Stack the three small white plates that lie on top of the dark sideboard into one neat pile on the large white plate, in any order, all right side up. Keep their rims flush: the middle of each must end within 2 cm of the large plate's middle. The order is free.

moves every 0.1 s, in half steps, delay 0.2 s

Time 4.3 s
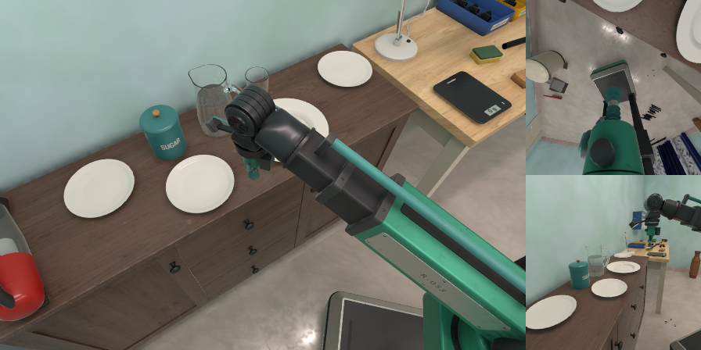C557 R491646349499600499534501594040e511606336

hold
R492506507502500501500
R480514516503500504500
R465524526508500511500
R453534535514500520500
R449540538518502526500
R449542538520502530500
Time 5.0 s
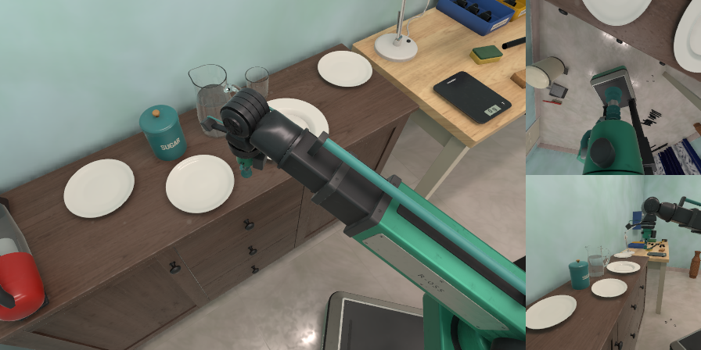C557 R484651354491599505534498594040e508610338

R452540537522500531500
R455538534522500531500
R453542535522500531500
R453544535522502531500
R449550538520502530500
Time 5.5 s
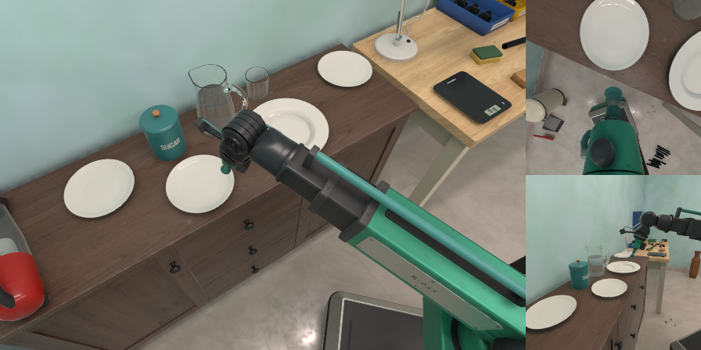C557 R472661363467592522536491593040e508620338

R442556541519500527500
R440564545514500520500
R441570543505500507500
R453564535495502493500
R466552524485502478500
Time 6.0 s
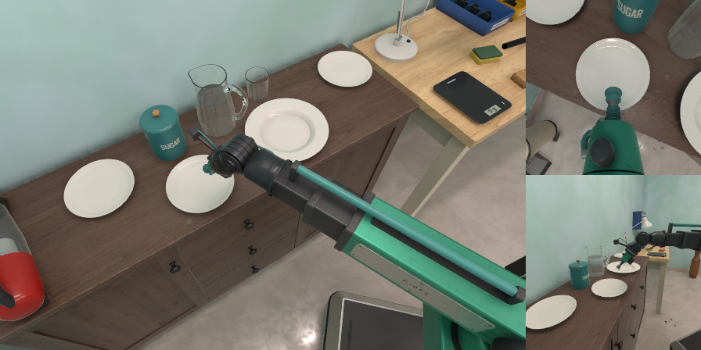C557 R456678375449578535540485591040e501641343

R480540514479500472500
R487536511478500469500
R488536509480500470500
R489536508480500470500
R493536505481500473500
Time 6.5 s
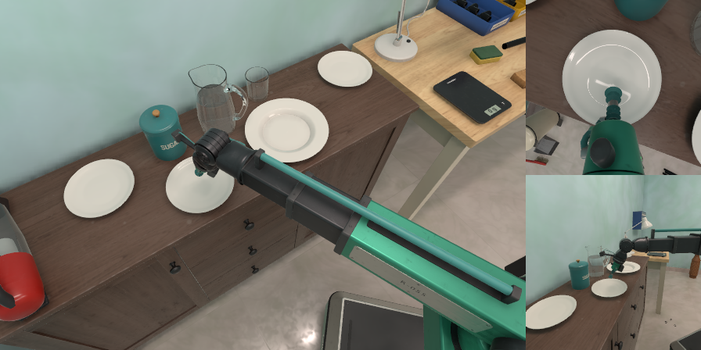C557 R450689379467592523538490592040e488644353

R496534503483500477500
R497530501487500481500
R499524502491500488500
R500514500495500493500
R500506500
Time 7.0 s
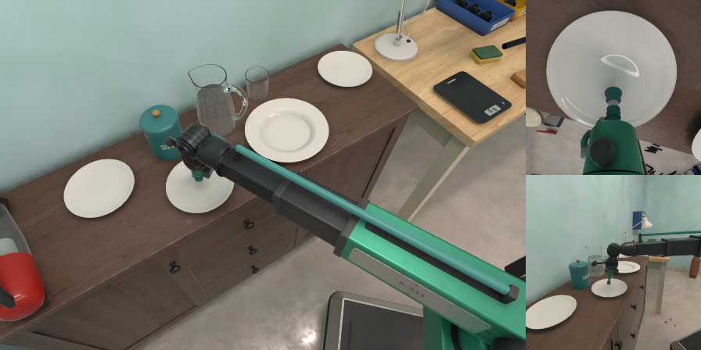C557 R448698380488599508536497593040e475650362

hold
hold
R502504497497500496500
R504508493493500492500
R504516493491498488500
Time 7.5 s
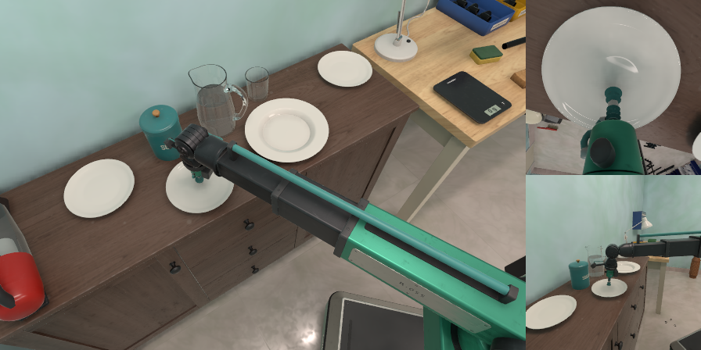C557 R448699380490599507536497593040e474650362

R503522495490498485460
R501524498492500489500
R500520500
R500518500
R500518500
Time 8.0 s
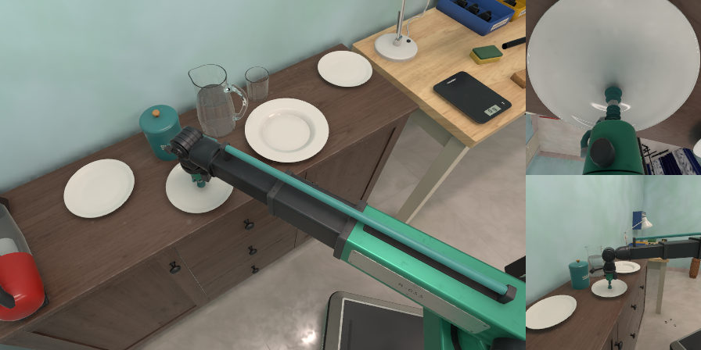C557 R449705379500600500536500593000e470655365

hold
R500514500
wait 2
R500500500
R500486500
R507464499
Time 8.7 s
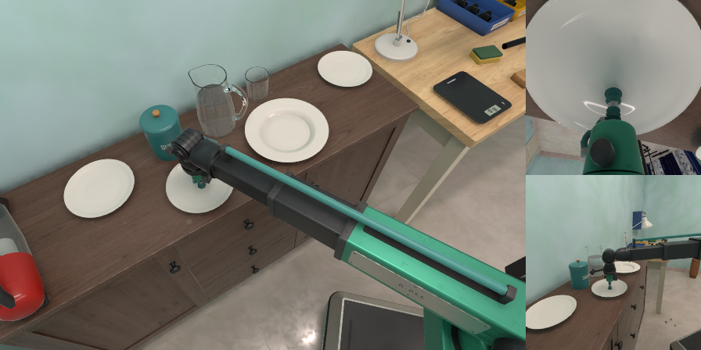C557 R449706379499600500536500593000e470656365

R516448500500502500500
R522452501
R521468503
R515482502500502500500
hold
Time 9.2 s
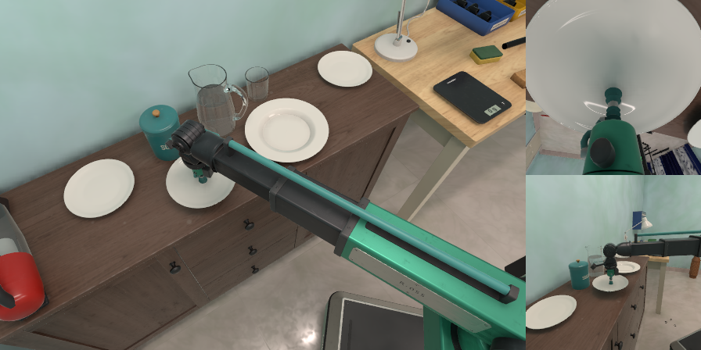C557 R452697379500600500536500593000e473649364

R500498500
hold
R502496501
R517488503500502500500
R538478505500504500500
R568472511500508500500
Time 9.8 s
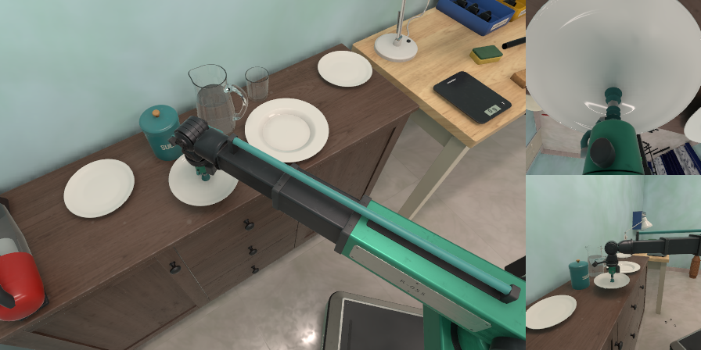C557 R454695379500600500537500593000e474647365

R590470516500510500500
R604474524500512500500
R604480531500514500500
R602486539501516498500
R602490546501518498500
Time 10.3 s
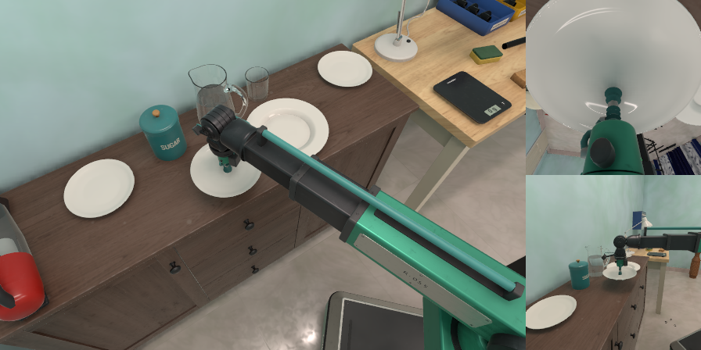C557 R475689384499600500545500589000e497641368

R599494556500520500500
R594496565500520500500
R584500575501520498500
R575504583501518498500
R559510595500518500500
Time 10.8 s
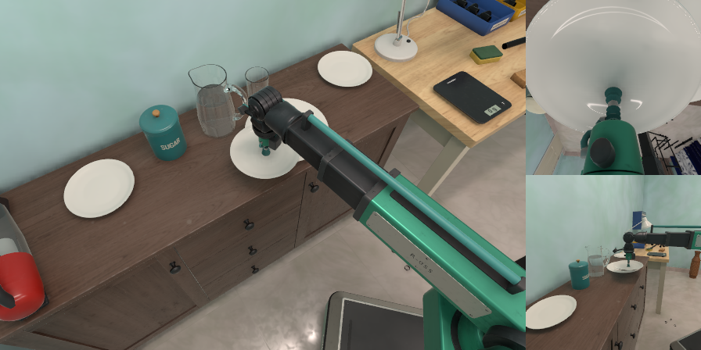C557 R501687398500600500560500580000e519640381

R543514598500516500500
R526522593500512500500
R510528579501508498500
R501530551
R499528527
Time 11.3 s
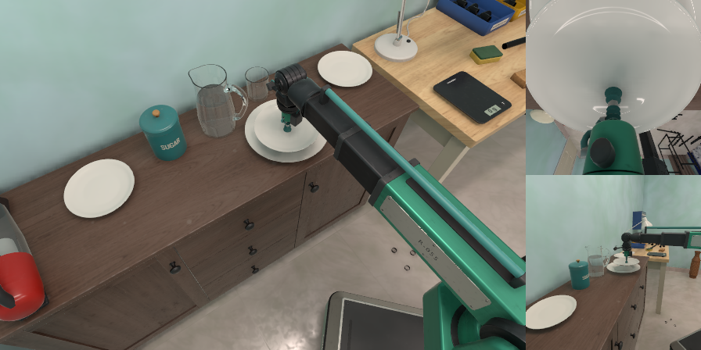C557 R514691421500600499570501571000e527643400

R500516509
hold
hold
hold
hold
R498510499
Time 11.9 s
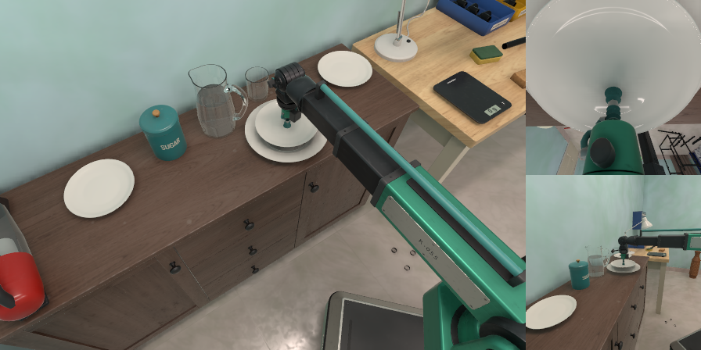C557 R514697428501600500571500570000e526648407

R499522497
R501526498
R500522500
R500516500
R500514500499500502530
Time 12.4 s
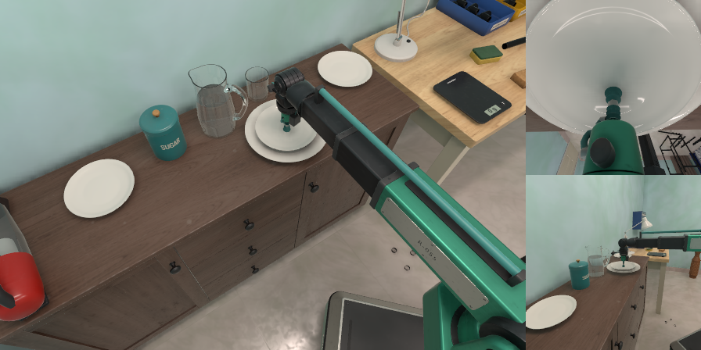C557 R514702428500600500571500570000e526653407

R500508500
R500506500500500500500
hold
hold
hold
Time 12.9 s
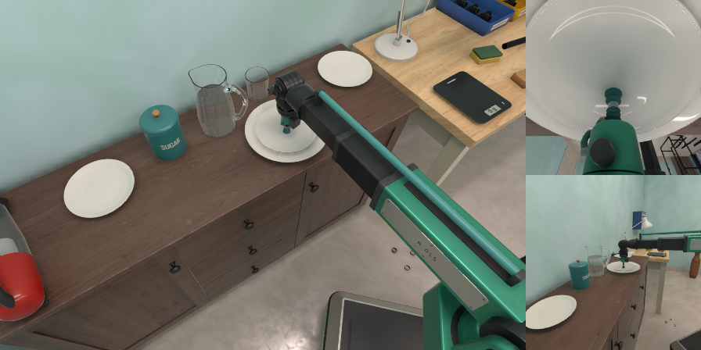C557 R514704428500600500571500570040e526654407

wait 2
R500482500502500501500
R503462504505502503500
R513442517514504508500
R525436533523506513500
R535448543528508516500
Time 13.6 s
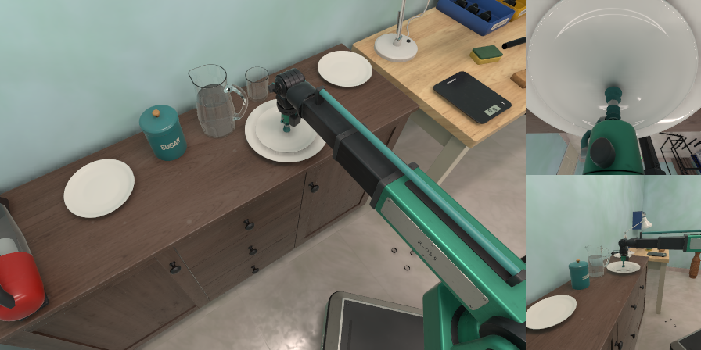C557 R514700428499600501572500570040e527651406

R540462550532510516500
R541476553534510517500
R541482553534508517500
R541486553533508514500
R543488554533510514500
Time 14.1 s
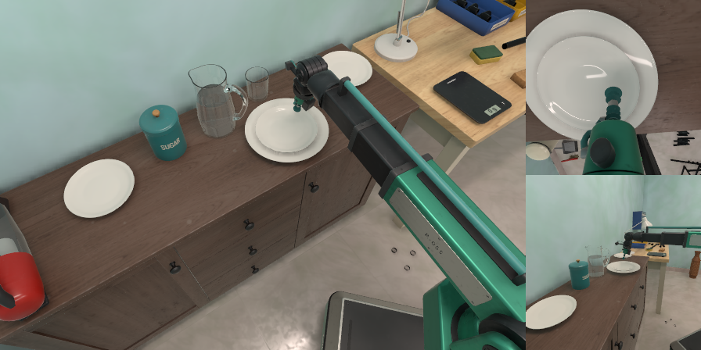C557 R523688440487595527577493563040e540642404

R546490561533510514500
R552492566532510513500
R557494574525512509500
R562494581516512504500
R566496587508512502500
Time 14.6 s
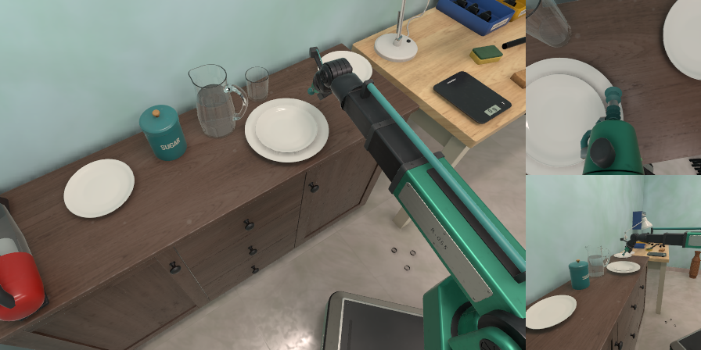C557 R535685456478580556584486553040e555646406

R566498586504512500500
R565502585503512499500
R566506583500512500500
R562512581496512500500
R556514573489510496500
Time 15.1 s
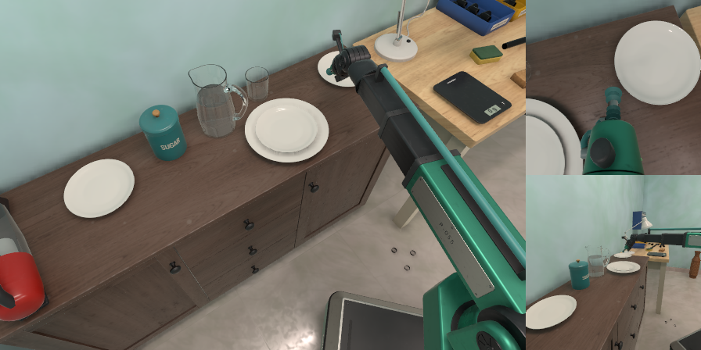C557 R553684478483575564589484542040e567648423

R541516553478506494500
R531516538469504494500
R523516529463504493500
R519518524463504493500
R517522523463504493500
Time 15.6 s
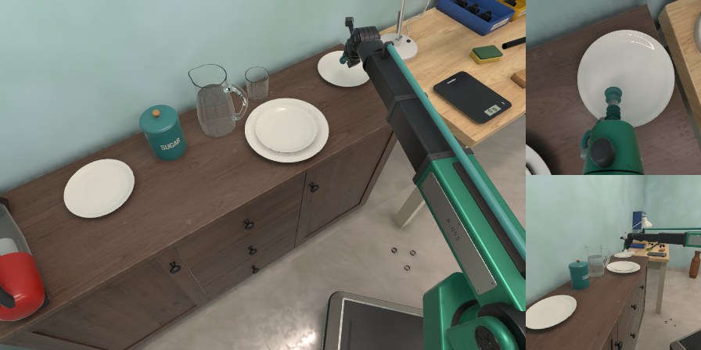C557 R566688495490584553592487537040e575647445

R515526518464502494500
R511530513468502496500
R507530508472502496500
R503526506479500497500
R501520503488500498500
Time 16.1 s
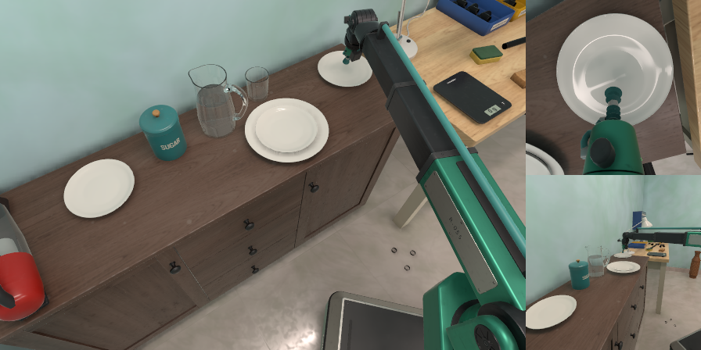C557 R570695501496597523592494538040e576647465

R500510500494500499500
hold
R500500500
hold
R500502500
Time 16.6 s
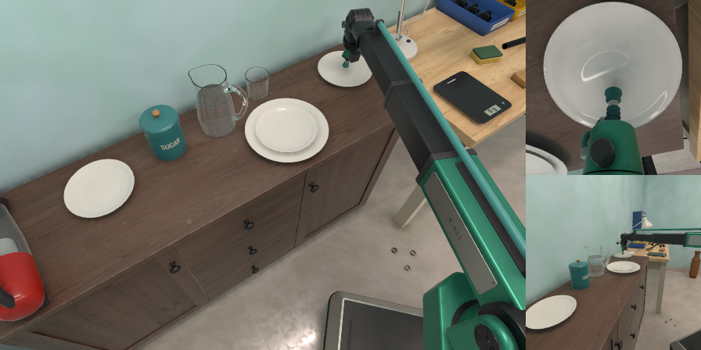C557 R570699501498599512592497538040e575650471

R500506500496500500500
R499510497489500499500
R498516499485500498500
R498520499483500497460
R500520500488500498500
R500518500494500499500
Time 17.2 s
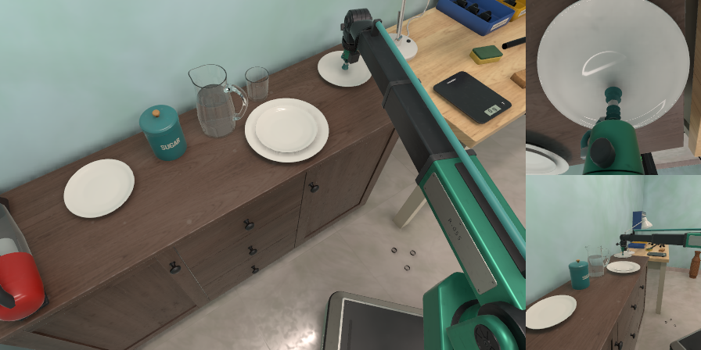C557 R570702501499600504592499538040e575652474

R500516500
R500516500
R500512500
hold
hold
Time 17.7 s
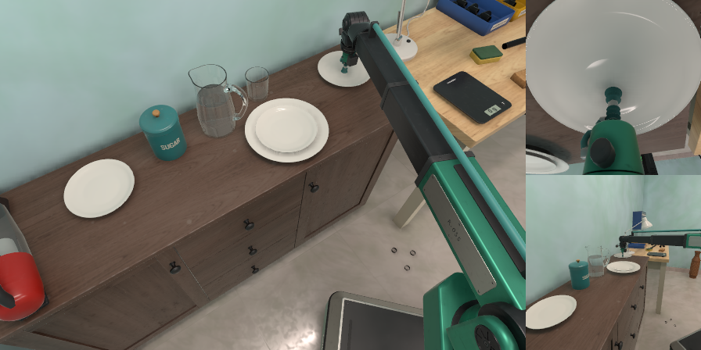C557 R570705501500600500592500538000e574656476

R500498500
R500484500
R496462495
R492446489500498500500
R488448484
R488466484500498500500
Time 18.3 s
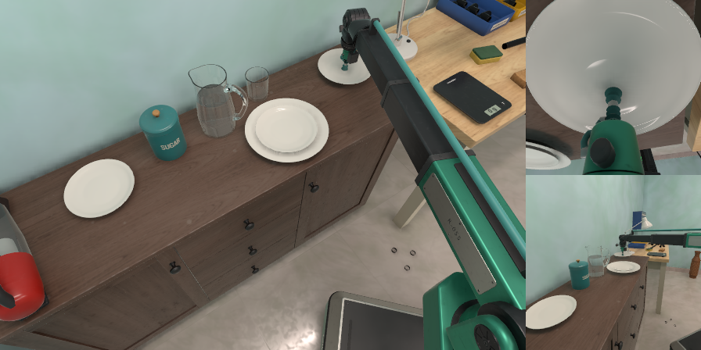C557 R570700501500600500592500538000e574653476

R492482489
R497492496
hold
hold
R491488488500498500500
R481480473
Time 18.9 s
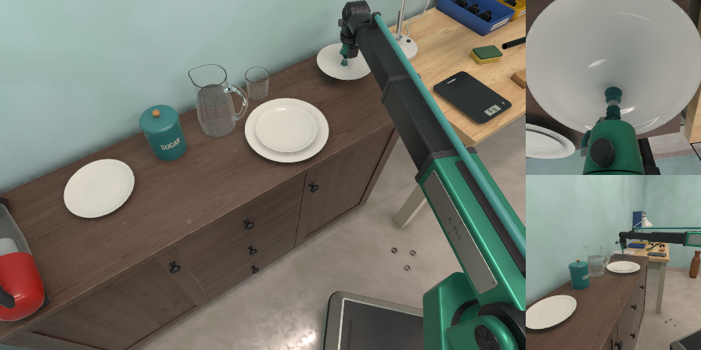C557 R568695498500600500592500540000e572646473

R463472452500494500500
R450472438500492500500
R443474426500490500500
R439480420500490500500
R438484419500490500500
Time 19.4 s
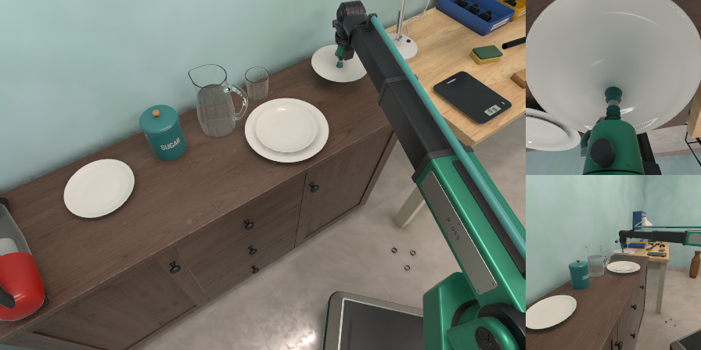C557 R561690489500600500590500543000e566642464

R436488418500490500500
R436492418500488500500
R438496419500488500500
R434496417500488500500
R438498419499488502500
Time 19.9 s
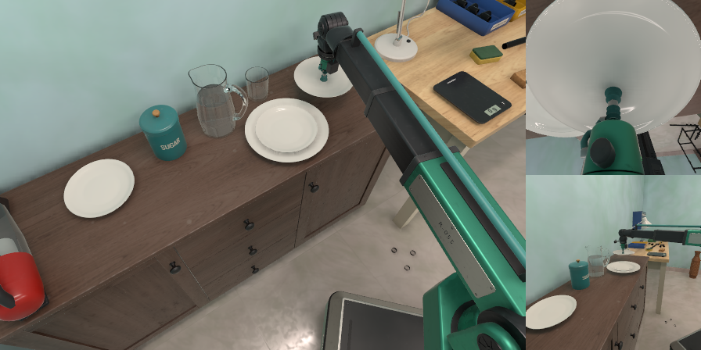C557 R544686467500600500585500552000e551639443

R438500419499486502500
R436504418500486500500
R437508421500486500500
R439512422500486500500
R445522430500488500500
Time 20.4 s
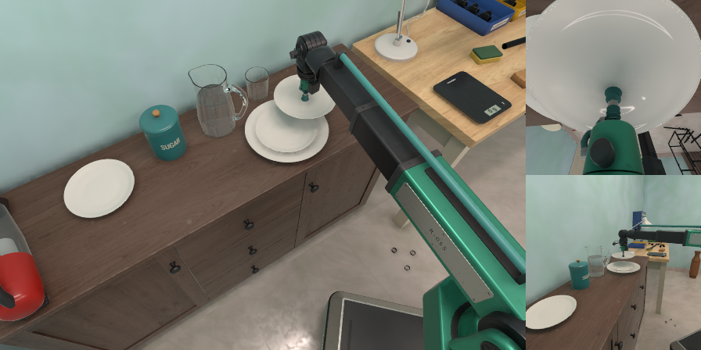C557 R527687445500600500578500562000e537639422

R456528443500490500500
R475528467
R488524484499498502500
R496514495
hold
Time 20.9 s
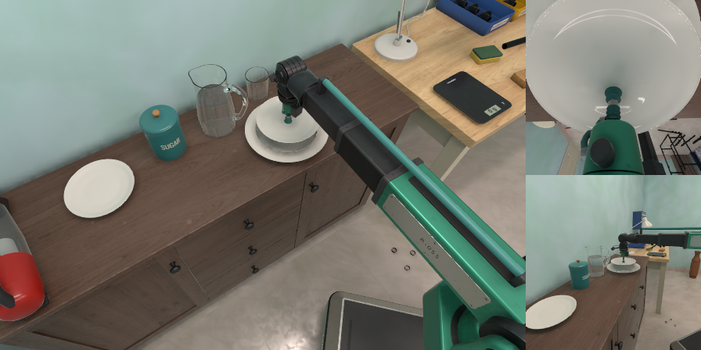C557 R514694428500600500572500569000e526646407

hold
hold
R502510501
R502522501
R500526500
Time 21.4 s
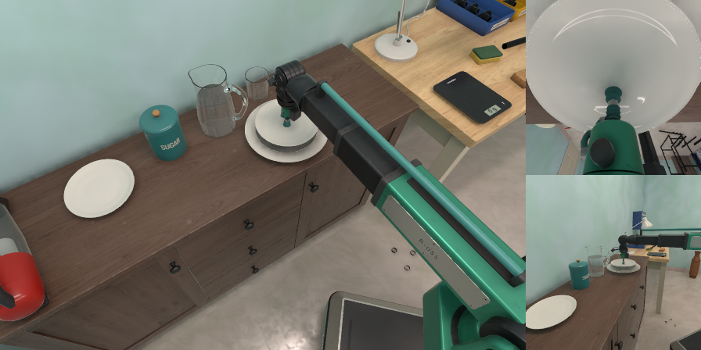C557 R514696428500600500572500570000e526647407

R500522500
R500516500
R500514500500500500530
hold
hold
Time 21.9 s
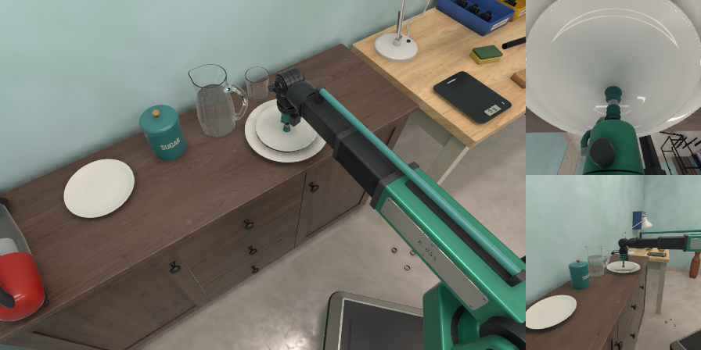C557 R514702428500600500572500570000e526652407

hold
hold
hold
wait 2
R501480498502500501500
R498460495505498503500
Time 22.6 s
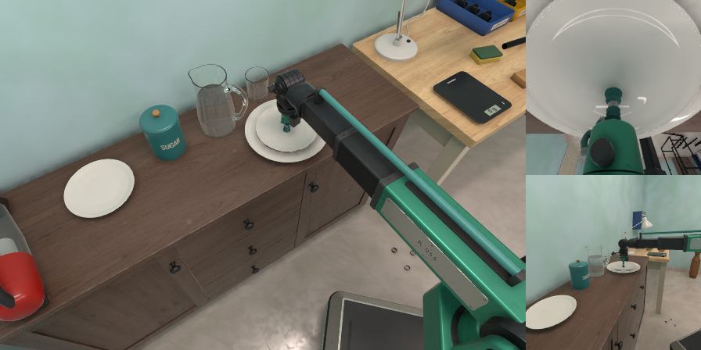C557 R514702428500600500572500570040e526653407

R491444474514496508500
R480438454524494514500
R468448443530492519500
R457466446530490519500
R450478454529488521500
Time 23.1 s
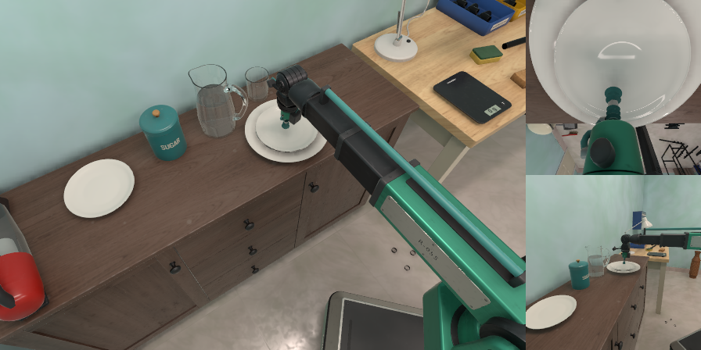C557 R511690422492599513570496572040e528642391

R444482457531488522500
R438488458531488522500
R432490462530488524500
R419492464527486525500
R410494463524486523500
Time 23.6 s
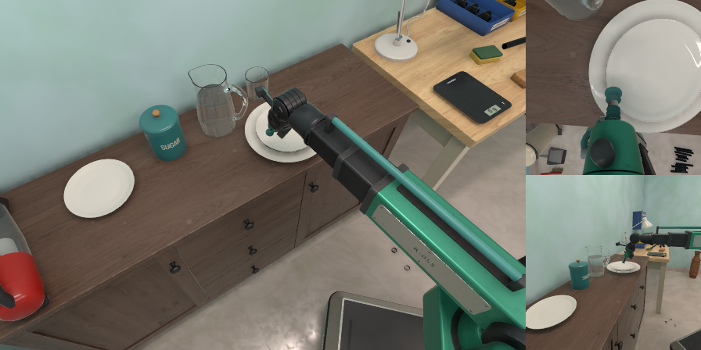C557 R498685410473590536564489576040e526642374

R400496462515484513500
R396496464506484506500
R391496469501484503500
R391498469501486503500
R390500470501486503500
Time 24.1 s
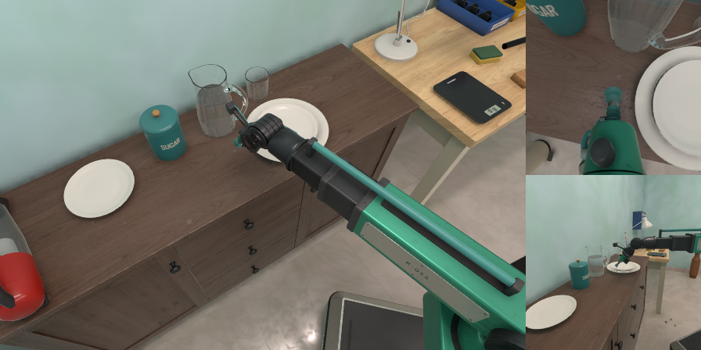C557 R470683400454577544554484583040e508646361

R389502472501486503500
R392502476502486501500
R388502474502486501500
R388504474501488503500
R388506474501488503500
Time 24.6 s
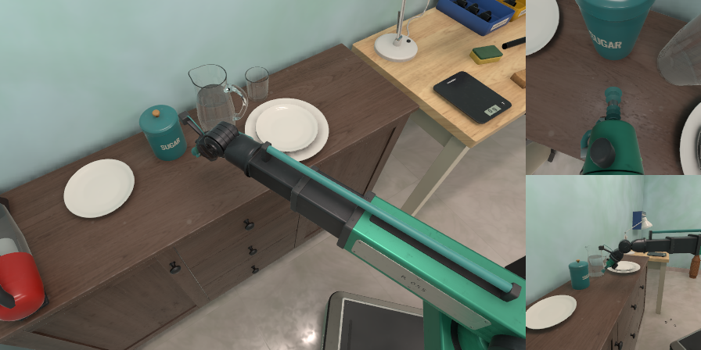C557 R444684393448576540544484588040e489647359

R392508476501490503500
R392508476501490503500
R390510475501490503500
R390514475501490503500
R400518478498490499500
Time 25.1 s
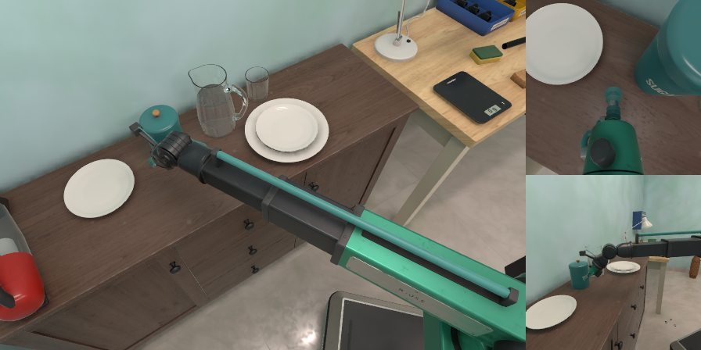C557 R411685385442574534534484592040e458649356

R407518477495492493500
R427516482490494481500
R448514487484496471500
R462512490483496465500
R465514492481496464500
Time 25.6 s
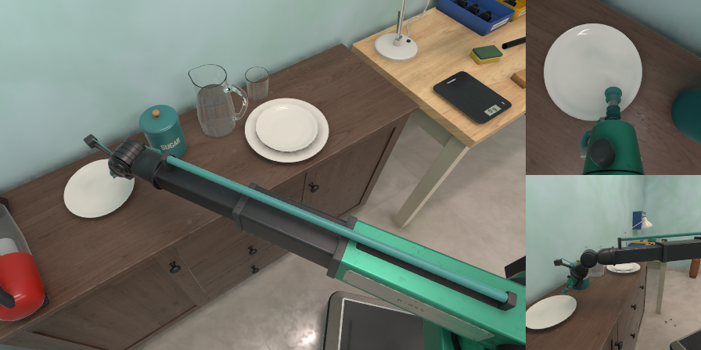C557 R388690380447581527526486595040e433650356

R468516491483498465500
R468518491483498465500
R473520491485498469500
R478524494487498474500
R488522498492498482500
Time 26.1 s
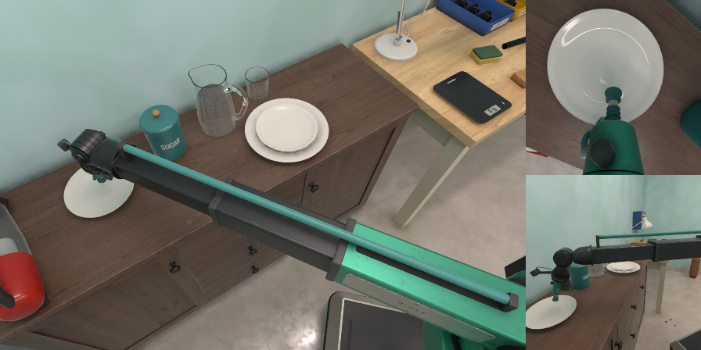C557 R379694377473595513521493597040e415647361

R494518499493500487500
R498510499497500494500
R500504500
hold
hold
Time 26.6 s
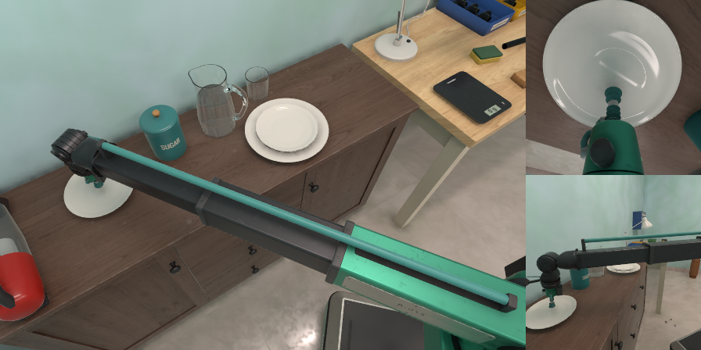C557 R376699377488599505519497598040e404650364

R498506499497500496500
R498512499496500491500
R498516499494500485500
R498520499493500484460
R500520500495500488500
R500520500497500494500
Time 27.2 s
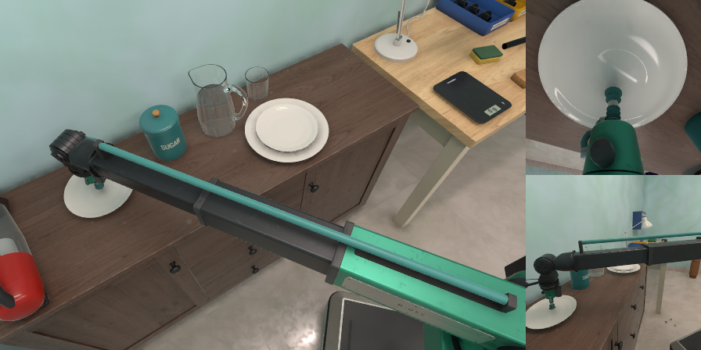C557 R376701376494600503519498598040e401652365

R500518500
R500516500
R500510500
hold
hold
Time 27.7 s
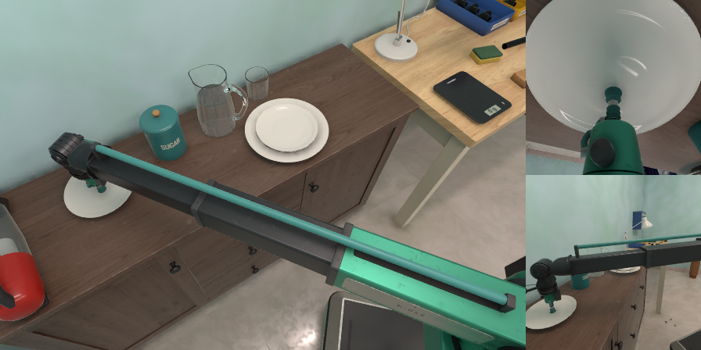C557 R376705376500600500519500598000e398656366

R500498500
R503486499
R511466497
R522450494
R528454491
R526472491
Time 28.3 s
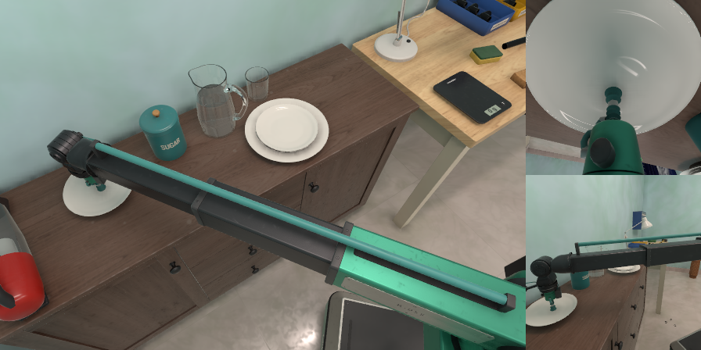C557 R377701376500600500519500598000e399653366

R516486495
hold
hold
hold
R518488496
R540480490500502500500
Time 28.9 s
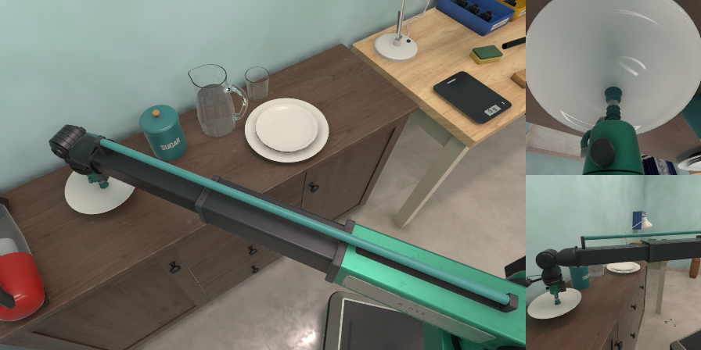C557 R382696375500600500519500598000e404647364

R570474486
R592474483500502500500
R605476485500504500500
R611480487500506500500
R612482492500506500500
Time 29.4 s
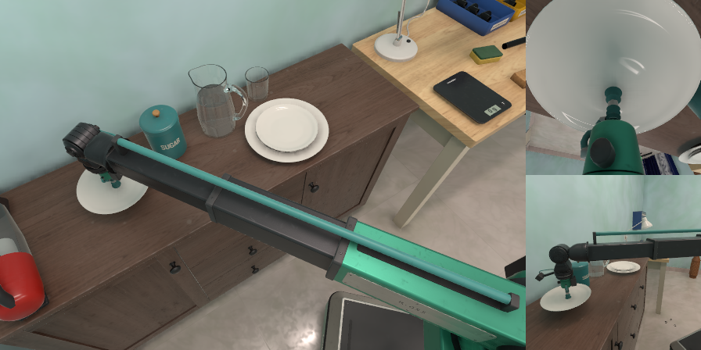C557 R398691372500600500521500598000e423643360

R612484497500506500500
R615486500501508498500
R614488502501508498500
R611490507500508500500
R612492513498510499500
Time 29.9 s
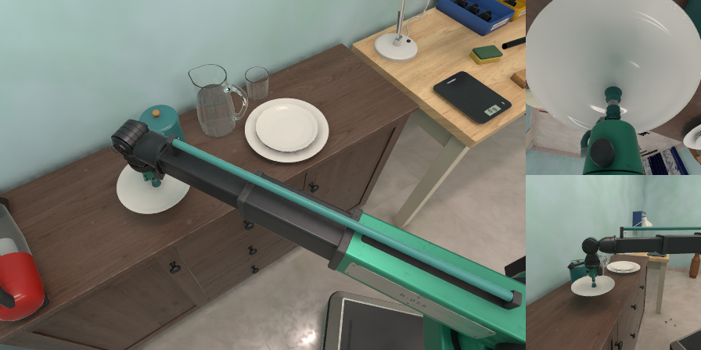C557 R425688370500600500526500597000e447640358

R614492518498512499500
R609492522500512500500
R612494526500514500500
R609494531501514498500
R606494537501516498500
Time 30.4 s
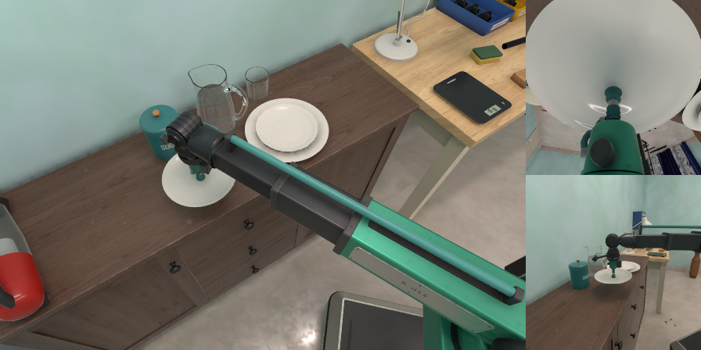C557 R455686374500600500535501594000e476638360

R604496543500516500500
R601496548500516500500
R599498556500518500500
R594498562501520498500
R587500570501520498500
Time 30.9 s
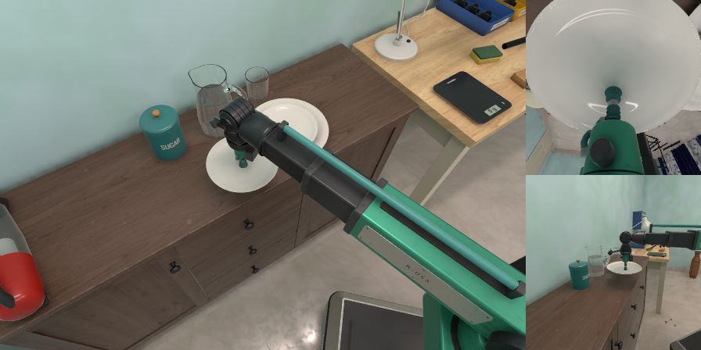C557 R487685386500600499550501587000e507638370

R579502579500520500500
R573504587500518500500
R562508594501518498500
R546512597503516499500
R529518595502512501500
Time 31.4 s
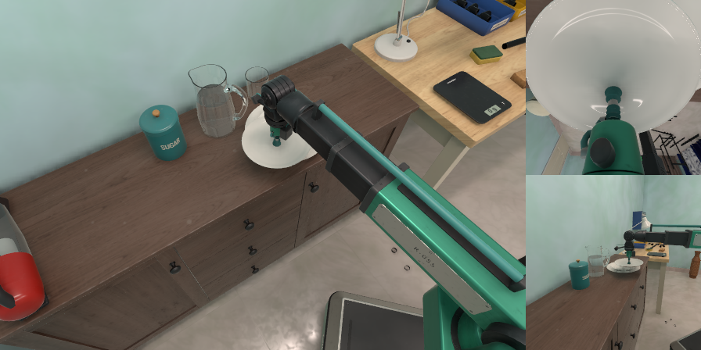C557 R507686404500600499564501577000e522639385

R515524584500510500500
R504526558
R498522531
R499512511
hold
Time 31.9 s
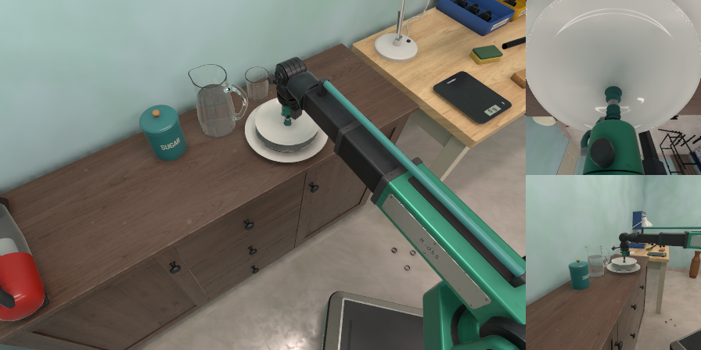C557 R514692427500600499572500570000e526644405

hold
hold
R500498500
R500500500
R500510500
R500520500
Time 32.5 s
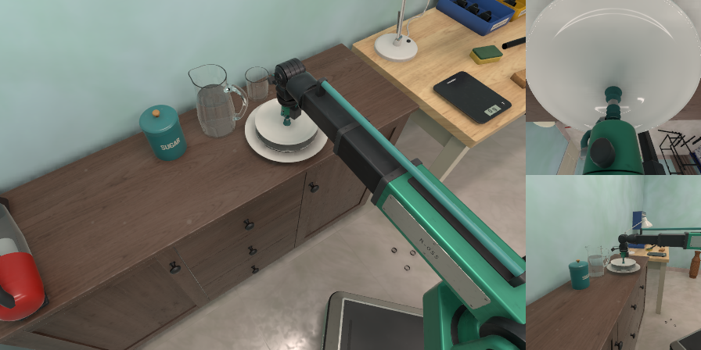C557 R514694428500600500571500570000e526645407

R500524500
R501520498
R501516498
R500514500500500500530
R500508500
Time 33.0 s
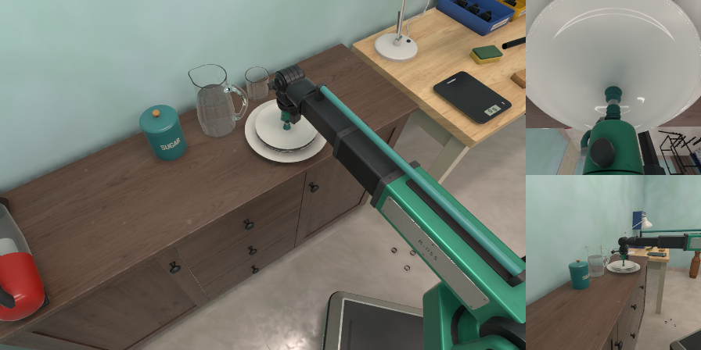C557 R514699428500600500571500570000e526650407

hold
hold
hold
R500500500
hold
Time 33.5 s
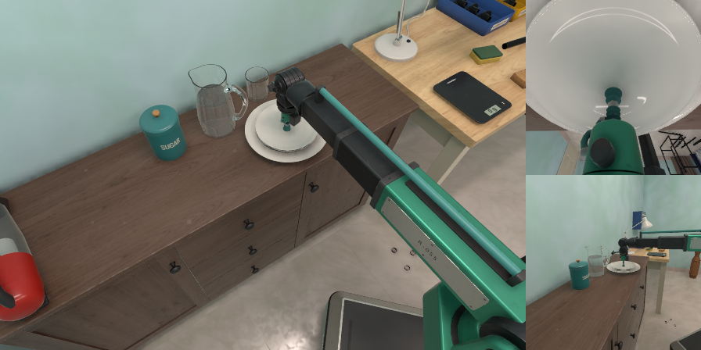C557 R514701428500600500571500570040e526651407

hold
R500486500502500501500
R500470500503500502500
R502454497512500507500
R504442493521500512500
R508432486528500516500
R510426483531500518500
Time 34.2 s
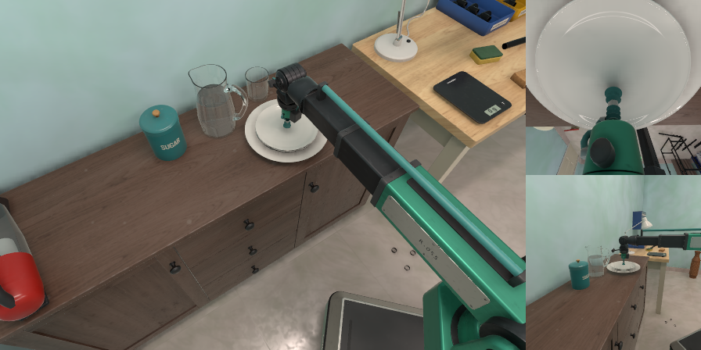C557 R514695428498600504571499570040e528646404

R513426477530500519500
R516430472530500519500
R519430467533500519500
R521434463531500518500
R521444463528500516500
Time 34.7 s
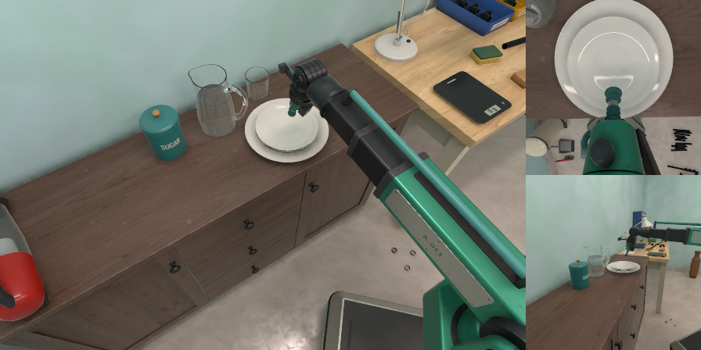C557 R517676423482594530572492569040e538633387

R520454468524500514500
R514468476519500511500
R509478484511500509500
R504490493505500503500
R501498498502500501500
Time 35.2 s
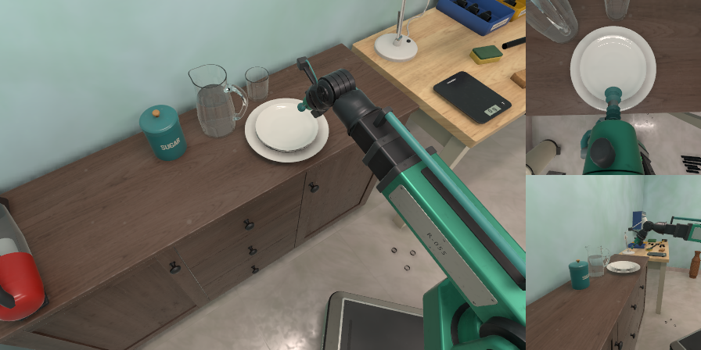C557 R522662414470580552574485566040e549627368

R500500500
hold
hold
hold
hold
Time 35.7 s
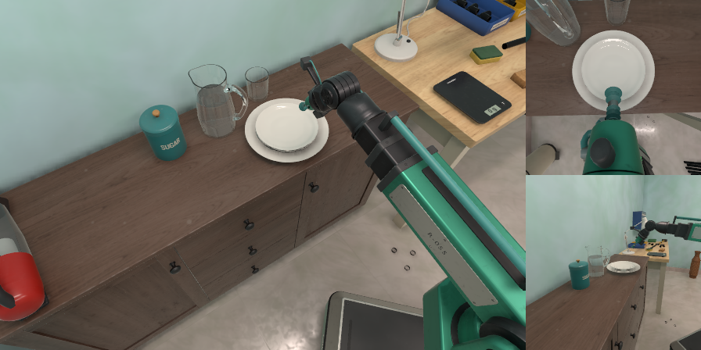C557 R522661413468578553574485565040e550627366

hold
hold
hold
hold
hold
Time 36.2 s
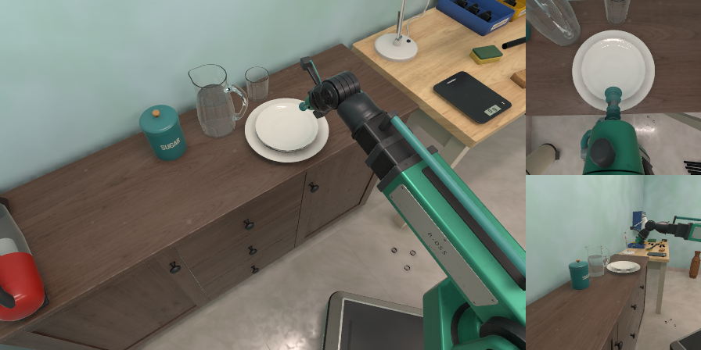C557 R522661413468578553574485565040e550627366

hold
hold
hold
hold
hold
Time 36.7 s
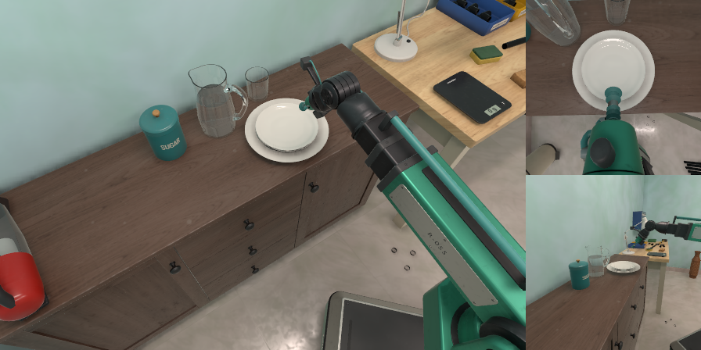C557 R522661413468578553574485565040e550627366

done
